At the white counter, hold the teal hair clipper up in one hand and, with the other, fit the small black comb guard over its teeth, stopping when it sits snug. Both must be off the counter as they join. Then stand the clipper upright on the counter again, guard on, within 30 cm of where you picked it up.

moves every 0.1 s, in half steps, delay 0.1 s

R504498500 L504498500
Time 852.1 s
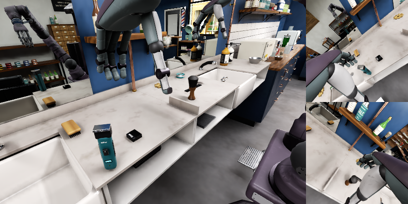C527 R559512420500600500431500573114t515476637i521609641m504609641r487610636l472611618e662498400 L492523316500600500568500427114t515524637i521391641m504391641r487390636l472389618e588506278

hold
Ri501500500r500488501l500497502
Ri502500500m501500500r501451491l498472508
Ri502500500m502500500r502430464l501433494
Rm502500500r503443438l505426459
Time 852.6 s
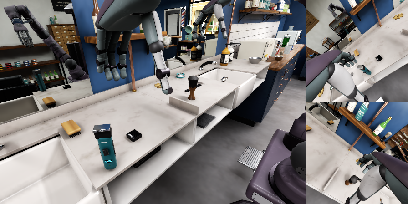C527 R559512420500600500431500573114t515476637i523609641m505609641r488573632l470590625e662498400 L492523316500600500568500427114t515524637i521391641m504391641r487390636l472389618e588506277

Ri501500500r502474453l506458441
Rl504490458
Rr501499492l502501484
Rt500501500i500499500m500499500r500501493l501501493 Lt500499500i500501500m500501500r500501500l500501500
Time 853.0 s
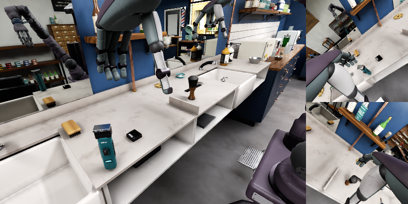C527 R559512420500600500431500573114t515475637i524609641m506609641r491532576l477531568e662498400 L492523316500600500568500427114t515524637i521391641m504391641r487390636l472389618e588506277

R490506497495498504500t500511502i500488500m500488500r500501495 L497508510t500489502i500512500m500512500r500512500l501510503
R472516490488496507500t500514502 L491524525t500488502l500512502
R445532481477490513500t500515502i500489500m500488500 L481546544t500484501i500511500m500512500r500512500l500514501
R420544472467486520500i500489500m500488500 L472566563t500486500i500512500m500512500r500512500l500511500
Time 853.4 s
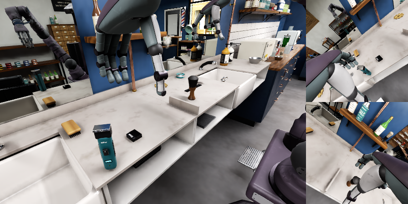C527 R556514419498600497430501572097t515486639i524598641m506598641r491532570l478532562e661499401 L491525318500600500568500427096t515513639i521402641m504402640r487401636l472401621e588506278

R403554468460484523500i500488500m500488500 L464582577t500489500i500512500m500512500r500512500l500510500
R392560464455484527500i500490500m500495500 L459592586t500495500i500505500m500505500r500505500l500505500
R385564462453482528500t500504498i500495500m500495500 L458596588t500498500i500505500m500505500r500504500l500503500
R384566459451482528500t500502500i500497499 L459598590t500489500i500506499r500503500
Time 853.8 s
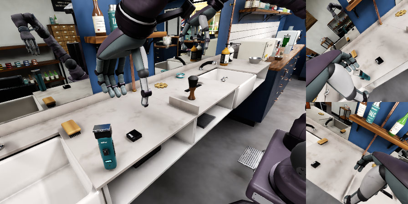C527 R539522412488596475424507564077t515493640i524584641m506587641r491532570l478532562e656500403 L484539330501600500568499427072t515500640i521413641m504413641r488413636l472412621e585505282

R382566459451482528500t500519501i499489499m500487498r500500497l500500498 L466600592t500499500i500501500m500501500
R382566459450482531500t500504500i500501500m500499500r500499500l500500501 L475602592t500487500i500507499m500504499
R382568459452482530500r500500501l500500501 L484602593t500505500i500499500m500501500
R382568459452482530500 L491602594
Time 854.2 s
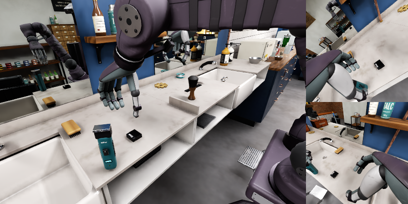C527 R519533404478583449416511553061t515504641i523580640m506580640r491532569l478532562e646504408 L478555345501600500568499427057t515491640i521420640m504418640r488416636l472413621e580503290

R381570457451482528500t500498499i500501500 L495602595
R379570458451482528500 L498602596m500499500
R382570459451484528500 L499600593
R387566462453484528500 L500596591
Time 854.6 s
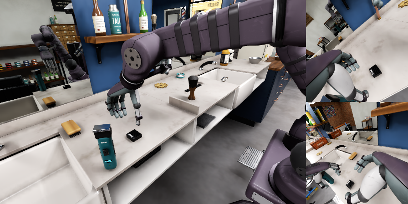C527 R499543396474563427409510541068t515501639i524583641m506583641r491532570l478532563e632514415 L477572360501600500568499427067t515499640i521417640m504417641r488416636l473413621e575502299

R405556467460488525500 L500584580501500502500
R425544474467490520500 L501570566
R452528483477494513500 L501546545
R476514488 L503524524
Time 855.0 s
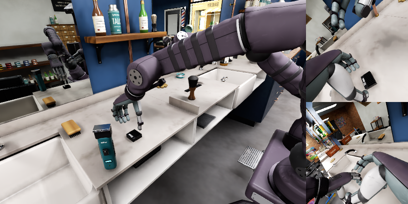C527 R484551390474542413406507532068t515501639i524583641m506583641r491532570l478532563e617530421 L476586373500600500568500427067t515499640i521417640m504417640r488416636l473413621e570503310

hold
hold
hold
hold
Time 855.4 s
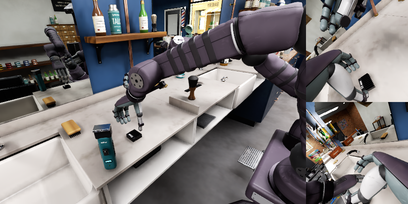C527 R481552389473538412405506531068t515501639i524583641m506583641r491532570l478532563e613534422 L476588375500600500568500427067t515499640i521417640m504417640r488416636l473413621e569503312

hold
hold
R506496500 L504496500
L504494500
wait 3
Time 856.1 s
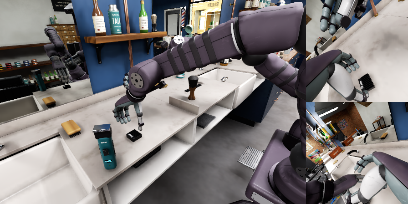C527 R482552389473538412405506531068t515501639i524583641m506583641r491532570l478532563e613534422 L476588375500600500568500427067t515499640i521417640m504417640r488416636l473413621e569503312

L504500498
L502516499
L500536500
L500552500
L503556501
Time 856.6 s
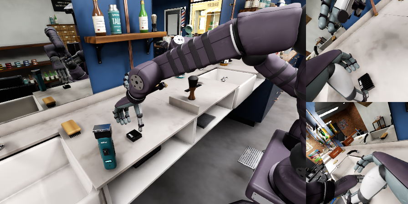C527 R482552389473538412405506531068t515501639i524583641m506583641r491532570l478532563e613534422 L476590375500600500569500427067t515499640i521417640m504417640r488416636l473413621e568503313

L504546498
L504534500
L504520500
hold
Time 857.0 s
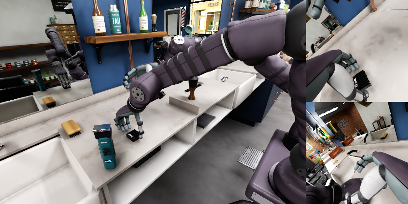C527 R482552389473538412405506531068t515501639i524583641m506583641r491532570l478532563e613534422 L476598375500600500568500427067t515499640i521417640m504417640r488416636l473413621e566504316

hold
hold
hold
Lt500488500i500512500m500512500r500512500l500512500
hold
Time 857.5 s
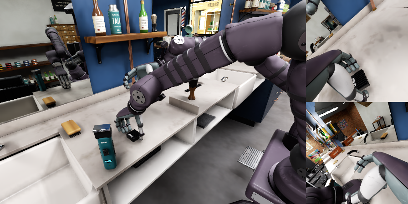C527 R482552389473538412405506531068t515501639i524583641m506583641r491532570l478532563e613534422 L476600375500600500568500427067t515499640i521417640m504417640r488416636l473413621e566505316

Lt500490500i500512500m500512500r500512500l500511500
Lt500495500m500505500l500506500
Lt500501500i500502500m500501500r500505500l500505500
Lt501483497i499510497m500504498r500503500
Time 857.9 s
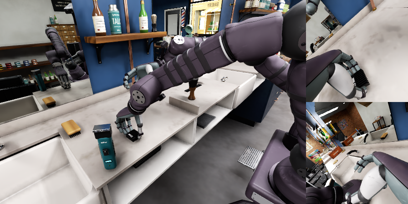C527 R482552389473538412405506531068t515501639i524583641m506583641r491532570l478532563e613534422 L476600375500600500568500427045t515489640i521429641m504429641r487430636l473427621e566505316

Lt502466492i499518494m500509496r500505499
Lt503461490i499520493m500511496r500506498
Lt502459489i499526492m500516496l500503500
Lt502458488i499527492m501517496r501506498l500507500
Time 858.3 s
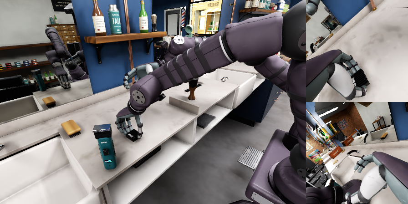C527 R482552389473538412405506531068t515501639i524583641m506583641r491532570l478532563e613534422 L476600375500600500568500427042t516487639i521430640m504430640r487431636l473430621e566505316

Lt502458487m501516496
Lt502457486
hold
Lt501458487i499525491
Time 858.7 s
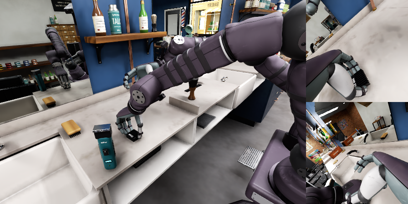C527 R482552389473538412405506531068t515501639i524583641m506583641r491532570l478532563e613534422 L476600375500600500568500427041t516488640i521431641m504432641r488432636l473437621e566505316

L502494499t500461489i499523492m500514495
L502476499t500463491i499522493m500513496r500504499
L506452498500502500500t500466492i499520494m500512496
L520426485498516505500t500468493i499519494r500503499
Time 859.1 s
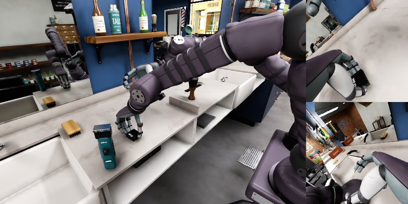C527 R481552389473538412405506531068t515501639i524583641m506583641r491532570l478532563e613534422 L476598375500600500568500427042t516488640i521431641m504432641r487432636l473437621e566504316

L538408472495532509500t499470493i499518494m500511496
L557400455493552514500t499471494i499518495
L570398444491564515500t500467492i499519494
L576400437492570516500t501461489i499522492m501513495r501504499
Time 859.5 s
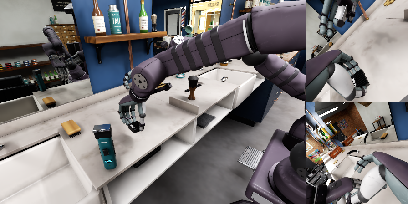C527 R482552389473538412405506531068t515501639i524583641m506583641r491532570l478532563e613534422 L481584370495600498554501416042t515489640i521432641m504432641r487432636l473437621e571503307

R504498500 L579400434492574516500t501457488i499524492m501514495r501505499
L581400433490574517500t502456487i499525491
R503500497 L580402435490574517500e540514419
R498506484499498503500 L575404439490576517500t501457487i499524491
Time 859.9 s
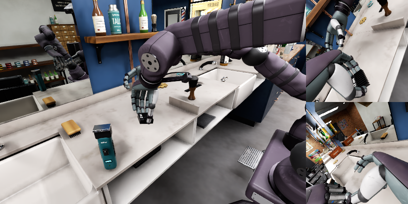C527 R482552389473538412405506531068t515501639i524583641m506583641r491532570l478532563e613534422 L493569360483599497516500401042t515488640i521432641m504432641r488432636l473437621e581503292

R490516465497498503500 L567410447489576515500t501459488i499523492
R481528443493496505500 L550422463489578515500t501461489i499522492m500513495
R475538424491496506500 L536434481489578515500t501463491i498521493m500513496
R470548411488496507500 L524444495490578517500t501465491i498520493m500512496
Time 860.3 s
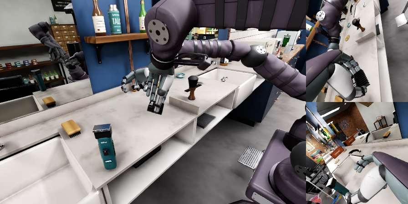C527 R480555383474536410405505529068t515501639i524583641m506583641r491532570l478532563e612535421 L502555352473596501475494404042t515488640i522432641m504432641r488432636l473437621e585505281

R465552402488496507500 L517448504488578518500r500504499
R459554400486496508500 L513450506488576518500t500467492i500519494
R455552400484494509500 L511450506490576517500
R452552407484494509500 L509454505490572517500
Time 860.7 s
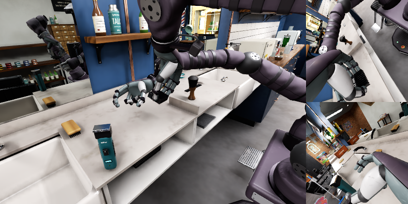C527 R473563367475529408404503527068t515501639i524583641m506583641r491532570l478532563e605542417 L504546352465593508438483424042t515488640i521432641m504432641r487432636l473437621e582505284

R451548416485494510500 L509458505491566515500
R456540434487496510500 L509464505492554512500
R466532449488498507500 L508472503495540509500
R479520470 L505482502496524506500t500465491i498520493
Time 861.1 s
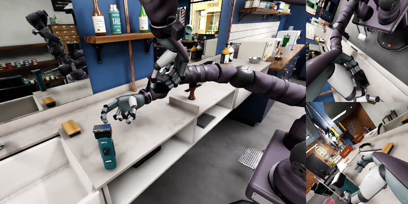C527 R465570354478520405403500523068t515501639i524583641m506583641r491532570l478532563e596555409 L504540354462591517416475451042t515488640i522432641m504432641r487432636l473437621e579503291

hold
R500502494498500501500 L504496500
Lt501463491i500521493r501505498
hold
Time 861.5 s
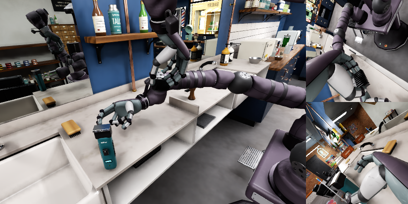C527 R463572351477517404403500523068t515501639i524583641m506583641r491532570l478532563e593560405 L504538354462591519414472458042t515488640i520432641m504432641r487432636l473437621e578503293

hold
hold
Lt500464491r500504499
hold
hold
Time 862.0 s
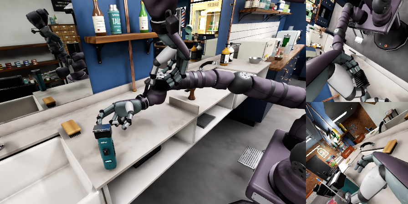C527 R463572351478517404403500523068t515501639i524583641m506583641r491532570l478532563e593560404 L504538354462591519414472458042t515488640i522432641m504432641r488432636l473437621e578503293

R499500481
R494502464500498500500
R489506442
R487508436 L504500498
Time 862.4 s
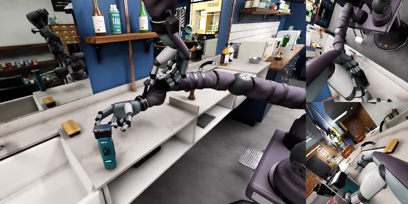C527 R462573348478517404402500522068t515501639i524583641m506583641r491532570l478532563e592561402 L504538354462591519414472458042t515488640i522432641m504432641r488432636l473437621e578503293

R489508442
R493506455
R498502475
R502500488
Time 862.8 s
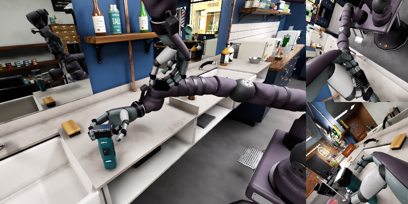C527 R460575339479517404402500522068t515501639i524583641m506583641r491532570l478532563e589564392 L504539354462591519414472458042t515488640i522432641m504432641r488432636l473437621e578503293

hold
hold
hold
Rt500505500i500494500m500494500
Rt500511500i500488500m500488500
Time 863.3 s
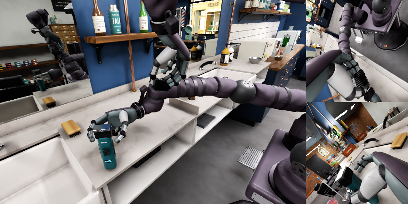C527 R459575338478517404402500522067t515501639i524583641m506583641r491532570l478532563e589565391 L504539354462591519414472458042t515488640i522432641m504432641r488432636l473437621e578503293

Rt500511500i500488500m500488500 Lt501465491i498521493
Rt500508500i500488500m500488500
Rt500502500i500488500m500488500
Rt500496500i500500499m500499499 Lt502463491
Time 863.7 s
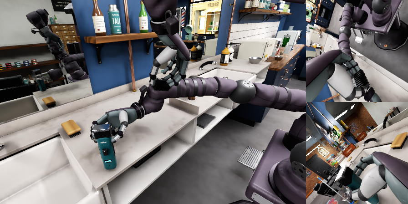C527 R460575338478517404402500522041t515512640i524568641m506568641r491532570l478532563e589565391 L504539354462591519414472458042t515488640i520432641m504432641r488432636l473437621e578503293

Rt501513499i499496498m500496497r500500497l500500498
Rt502531494i498491496m500491494r500500496l500500497
Rt502536491i498484494m499484492
R504496500t502532492i498484494r500501496l500501497
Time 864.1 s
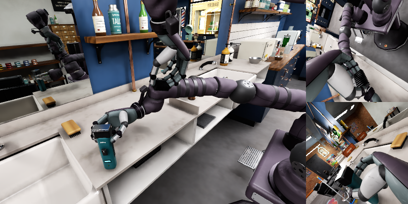C527 R460575338479517404402500522036t516515639i523566640m506566639r491532567l478532560e589565391 L504539354462591519414472458042t515488640i520432641m504432641r488432636l473437621e578503293

Rt501530493i498481495m499480494l500501497
Rt501525494i499484496m500483496r500501497l500501497
Rt501527494m500485496r500501497l500501497
Ri499487496r500501497l500501497
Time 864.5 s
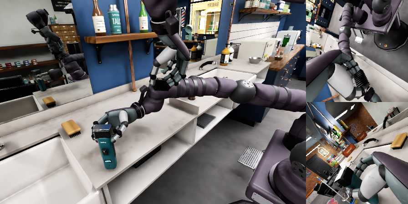C527 R459575338478517404402500522035t515512640i523562640m506563640r491534563l478533557e589565391 L504539354462591519414472458042t515488640i520432641m504432641r488432636l473437621e578503293

hold
Rt501529493r500501497l500501497
R506494500
R508478503501500502500
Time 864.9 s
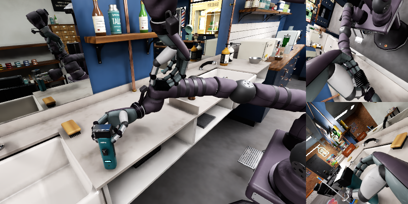C527 R459575338478517404402500522035t515512640i523562640m506563640r491535559l478534553e589565391 L504539354462591519414472458042t515488640i520432641m504432641r488432636l473437621e578503293

R513460510503498503500r500501499l499501499
R532448532508490510500t502532493i498487496m500486495
R555450555514480518500t503536491i498485495m500484494
R575458578518474523500t504539489i498483494m500482492 Lt500463491
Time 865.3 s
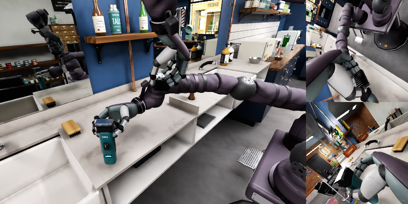C527 R462570340481519404402497519035t514512640i523562640m506563640r491536558l477535552e590562393 L504539354462591519414473458042t515488640i520432641m504432641r488432636l473437621e578503293

R584462589520470528500t504541488i498482493m499480491
R589462591521466530500
R591464591521466530500t505541488 L503496501
R587466586520466528500 L500498515498502501500
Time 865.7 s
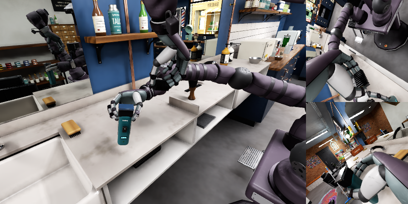C527 R475565354493528404402481502035t514513640i524562640m506563640r491536558l477535552e595557410 L504539354462591519414472458042t515488640i520432641m504432641r488432636l473437621e578503293

R579470578519470527500e526500559 L493500531498506501500
R566474562515476522500e519498542 L487508542496506502500
R551480546511482517500e514500529 L482514542496506502500
R533486528506488510500e507500512 L485522532
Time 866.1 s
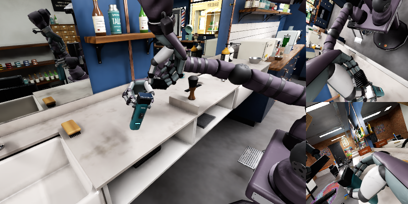C527 R487561366502538407406468485035t515513640i524562640m506563640r491536558l477535552e600556421 L503539359462591518413472460042t515488640i520432641m504432641r488432636l473437621e577502298

L488526518
L492520507
hold
hold
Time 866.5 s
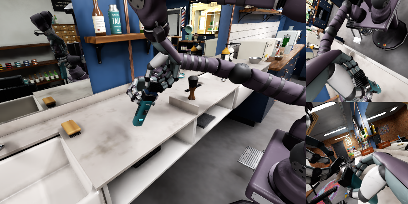C527 R490560369505539408408466481035t515513640i524562640m506563640r491536558l477535552e601555423 L500543362462591518412471462042t515488640i520432641m504432641r488432636l473437621e575502303

hold
L504498500
hold
L503502501498500501500
L502508504496498502500
L500512506494498500500
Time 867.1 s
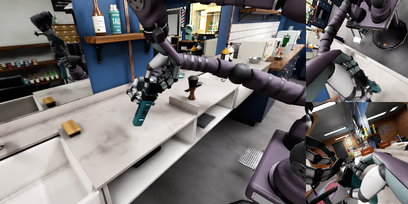C527 R490560369505539408408466481035t515513640i524562640m506563640r491536558l477535552e601555423 L500544362462591518412471462042t515488640i520432641m504432641r488432636l473437621e575502303

L500514504
L499512503
R504496500 L498512501
R506492500 L498510501
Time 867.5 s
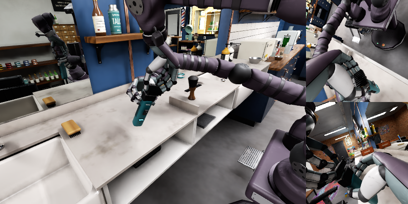C527 R490560369505539408408466481035t515513640i524562640m506563640r491536558l477535552e601555423 L499546363462591515413470462042t515488640i520432641m504432641r488432636l473437621e575502305

R508490499 L499512503
R510484498 L497514503
R512480497 L495518504
R513474495 L493522503t501463490i499522492m501513496r500504499
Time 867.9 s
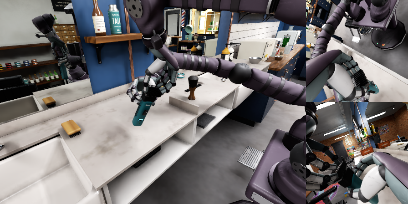C527 R490560369504540408408466481035t514513640i523562640m506563640r491536558l477535552e602555423 L499548363462591515412470462042t515488640i520432641m504432641r488432636l473437621e574502305

R514472492 L491526504t501461490i499524492
R515470490 L491524504t503458488i499525491m501515495r500506499
Rt507540488 L490522502t503457487m500515495
Li499526491
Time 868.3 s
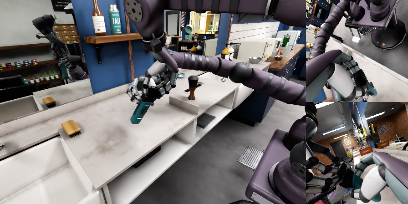C527 R489560370504541409407467481035t510514639i522563640m505564640r491536558l477535552e602554424 L498549363462591516412470462041t516488639i520431641m504432640r487432636l473437621e574502305

hold
hold
R516468487 L491520504
R516466487 L491522504
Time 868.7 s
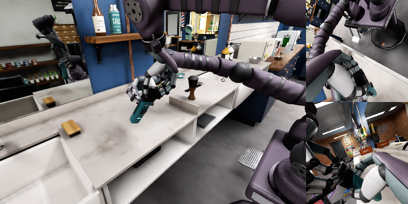C527 R490560370504541409407467481034t509515639i522563641m505565641r491536558l477535552e602554423 L498549363462591516412470462041t517487639i520430641m504431640r487432636l473437621e574502305

R518464486 L489526505t502459488
R519462484 L487528505
Lt501461489i499526491
hold
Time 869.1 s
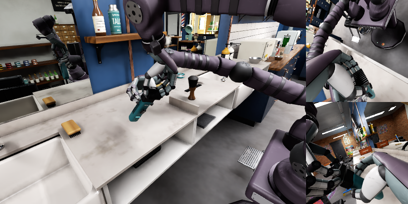C527 R490560371503542409407468482034t506516638i521564641m505566641r491536558l477535552e602554424 L498550363462591516412470463041t519486639i521430641m504431640r487432636l473437621e574502305

Lt500460489i499527491
hold
Rt512536490i499479492 Lt500459488i499528490
hold
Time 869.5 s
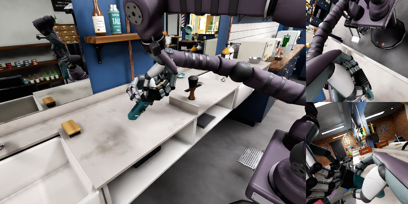C527 R490560371503542409407468482034t505517638i521564641m506567641r491536558l477535552e603554424 L498551363462591516412470463041t519486639i521429641m504431640r487432636l473437621e574502306

R518470482 L491516504
R515476483 L494508502
R513482484 L498498501
R509488485 L502492499
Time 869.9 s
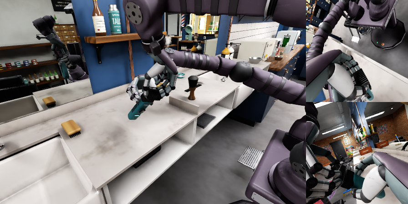C527 R490559370504541409407468482034t504517638i520564641m506567641r491536558l477535552e603554424 L498550363462591516412470463041t519486639i521430641m504431640r487432636l473437621e574502305

R508494488 L504488498
R505498491 L506486498
R504498494 L506488500t500460488i498527490r501507498
Lt500461489i498525491m501515495
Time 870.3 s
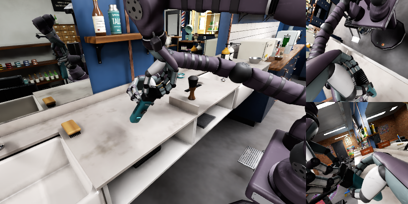C527 R490559369505540408408467481034t509515639i522564641m506565641r491536558l477535552e602554423 L498548363462591515413470462041t518487639i521430641m504431641r487432637l473437621e574502305

R504498498 L504494500t500463490i499524492m501514495
Lt500464491i499523493
Rt506538489i499480492m499479490 Lt500465491i499522493m500513496
Lt500466491r501506498
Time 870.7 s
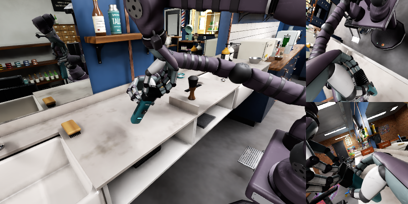C527 R490559369505539408408466480034t510515639i522563641m506565641r491536558l477535552e602555423 L498548363462591515413470462042t518487640i521431641m504431641r487432637l473437621e574502305

Lt501466492i499521494
R504498498t504538488 L504494500
R504500498
R502500499 L506492500t501467492m500512496
R503502501 Li499520494
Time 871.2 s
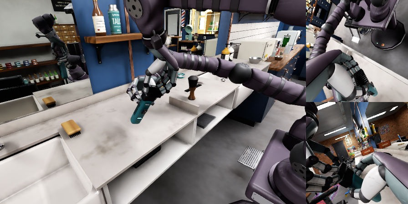C527 R490559369505539408408466480034t510515639i523563641m507565641r491536558l477535552e601555423 L499548363462591515413470462042t518488640i521431641m504432641r488432637l473437621e574502305

Lr500505498
Lt501466492
Rt503539489i498481493
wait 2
Lt501483497i499510497m500506498r500503499
Rt502539489m499480491 Lt500499500i500501500m500501500r500500501
Lt500502500i500498500m500498500r500498500l500498500
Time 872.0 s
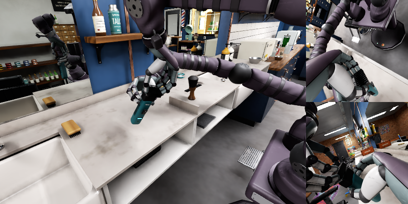C527 R490560369505539408408466480034t511515639i523563641m507565641r491536558l477535552e601555423 L499548363462591515413470462042t518488640i521431641m503431641r487432637l473437621e574502305

Lt500504500i500496500m500496500r500496499l500495500
R503498501501500502500 L504494498t499509499i500491499m500491499r501493499l500488500
R504496500 Lt498509500i500489499m500488499r501487499l500482500
Lt498504500i500493499m501490498r500491500l500487500
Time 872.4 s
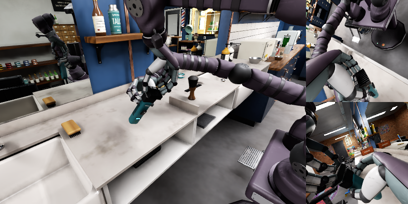C527 R490560369505539408408466480034t507515639i523562640m508565641r491536558l477535552e601555423 L499547363462591515413470462054t518494639i521425641m503425642r487427636l473431621e574502305

Ri498484494 Li500499499m501497499l500492500
Lt499498500i500502500m500502500
hold
Rt511539489 Lm500502500
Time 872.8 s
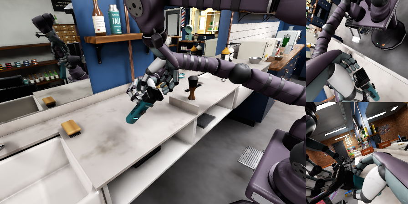C527 R490560369505540408408466480033t503515638i523561640m508565641r491536558l477535552e601555423 L499547363462591515413470462064t516497639i521419640m504417640r487418636l472416621e574502305

hold
hold
L515478494
L530460488
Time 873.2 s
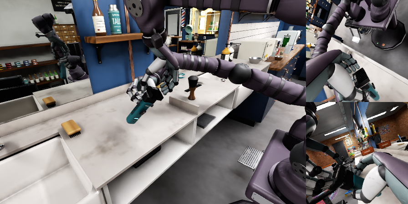C527 R490560369505540408408466480033t505515638i523561640m508565641r491536558l477535552e601555423 L499547363462591515413470462062t515496639i521419641m504419640r487418636l472416621e574502305

Rt511539489m498479490 L559450474
R503496497500502500500 L586456463
R491502495495506493500 L605466455
R477510490490512485500 L606474453
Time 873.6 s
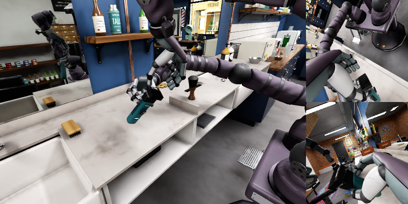C527 R490560369505539408408466480033t506515639i523561640m508565641r491536558l477535552e601555423 L506541360462591515413470462062t515496639i521419641m504419640r487418636l472416621e577502297

R456520483481520473500t511540489 L592482461
R443526478475528465500 L572486469
R433530473470532458500 L546492481
R430532472467534457500
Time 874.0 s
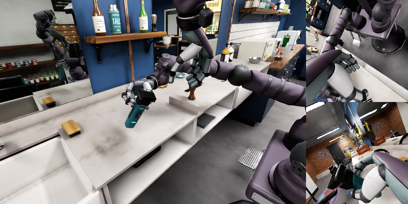C527 R483563367501531405403477491034t507514639i524561640m508564641r491536558l477535552e599557420 L521538353461591515413470462062t515496639i521419641m504419640r487418636l472416621e582506280

R436532474471532460500
R446532479476528467500
R464528485484520476500
R478528489490514485500t511540488m497480491
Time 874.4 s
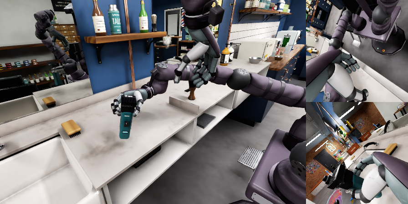C527 R472568362489516402401499511034t507514639i524561640m508564641r491536558l477535552e596559413 L523537352462591515413470462062t515496639i521419641m504419640r487418636l472416621e583507278

R491528495
R499526498
R503518501
hold
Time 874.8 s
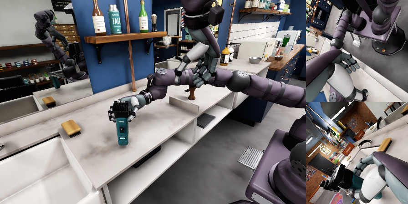C527 R468572361485513402402507516034t508514639i523562640m507564641r491536558l477535552e595561412 L523537352462591515413470462062t515496639i521419641m504419640r487418636l472416621e583507278

R504500498
hold
hold
R497500503496500495500
R492502507494500490500
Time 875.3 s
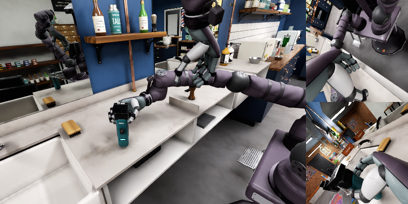C527 R468574361484513402402507517034t509514639i523562640m507565641r491536558l477535552e595562412 L523537352462591515413470462062t515496639i521419641m504419640r487418636l472416621e583507278

R490502508490500487500
R492502507491500489500
R496502506494498491500
hold
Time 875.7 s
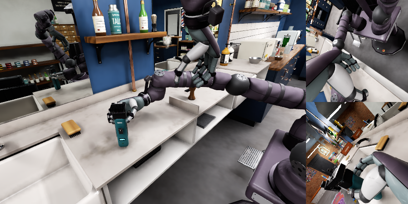C527 R466574362485509402402513516034t509514639i523562640m507565641r491536558l477535552e592564408 L523537352462591515413470462062t515496639i521419641m504419640r487418636l472416621e583507278

R503498501499500498500
hold
hold
hold
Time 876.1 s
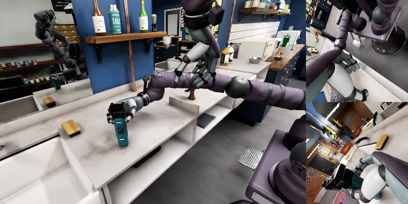C527 R466574363486509401402515516034t509514639i523562640m507564641r491536558l477535552e591565405 L523537352462591515413470462062t515496639i521419641m504419640r487418636l472416621e583507278

hold
Rt504521496i499491497m499490496
Rt499500500i500499500m500499500
Rt500498500i500502500m500502500
Rt500497500i500504500m500504500
Rt502493500i500511500m500510500r500499503l500499503
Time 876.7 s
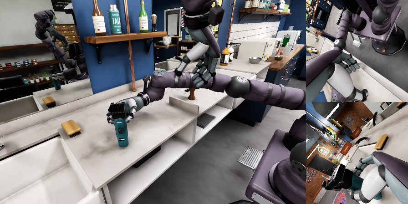C527 R466574363485509401402515516038t509512639i524563641m507566641r491536558l477535552e592565405 L523537352462591515413470462062t515496639i521419641m504419640r487418636l472416621e583507278

R504498500t505484500i500522500m499518500r500498506l501497506
Rt505489500i500517500m499514499r500498506l501497507
Rt504496500i500508500r500499507l501498506
Rr500498506l500499505
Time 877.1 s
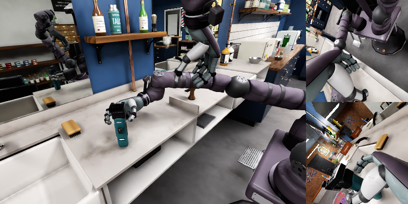C527 R466574363485509401402515516070t513498639i524583641m506583641r491534563l477532557e591565405 L523537352462591515413470462062t515496639i521419641m504419640r487418636l472416621e583507278

Rt501502500
R506496510r500499502
R509492529
R512482556r500500501
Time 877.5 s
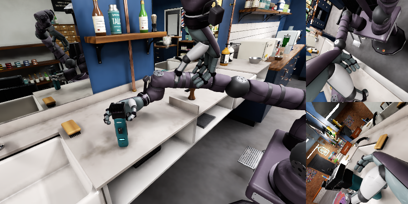C527 R466574363485509401402515516069t515500639i524584641m506584640r491532569l478532562e592565406 L523537352462591515413470462062t515496639i521419641m504419640r487418636l472416621e583507278

R514472578
R517468584e494508490
R517472573e494508491
R515478559e501506508
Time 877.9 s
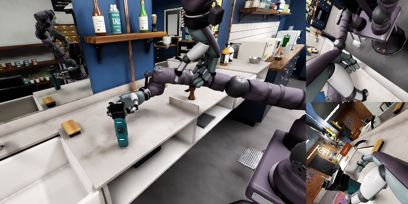C527 R467571373485509401402515516069t515500639i524584641m506584640r491532570l477532562e592566406 L523537352462591515413470462062t515496639i521419641m504419640r487418636l472416621e583507278

R514480550e504508526
R512480547e506512536
R513478542e505518535
R509480537e504522526 Le495500498
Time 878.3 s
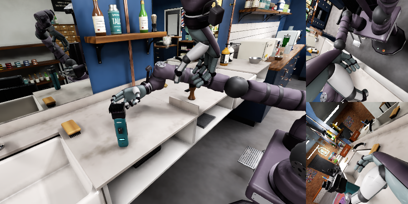C527 R469568382486508401402515515069t515500639i524584641m506584640r491532570l477532562e592567409 L523537352462591515413470462062t515496639i521419641m504419640r487418636l472416621e583507278

R509482527e499516518
R505490517
hold
hold
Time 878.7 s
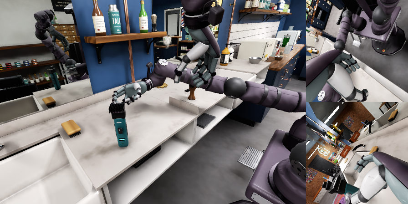C527 R469566387486509401402515516069t515500639i524584641m506584640r491532570l477532562e593569412 L523537352462591515413470462062t515496639i521419641m504419640r487418636l472416621e582508278

hold
hold
hold
hold
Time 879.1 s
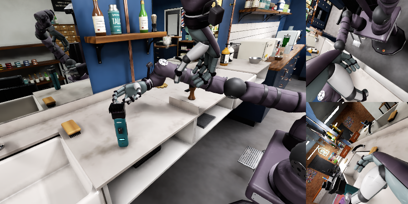C527 R469566387485509401402515516069t515500639i524584641m506584640r491532570l477532562e593570412 L523537352462591515413470462062t515496639i521419641m504419640r487418636l472416621e582508278

hold
hold
hold
hold
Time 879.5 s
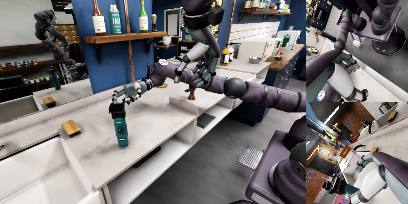C527 R469566387485509401402515516069t515500639i524584641m506584640r491532570l477532562e593569412 L523537352462591515413470462062t515496639i521419641m504419640r487418636l472416621e582508278

done
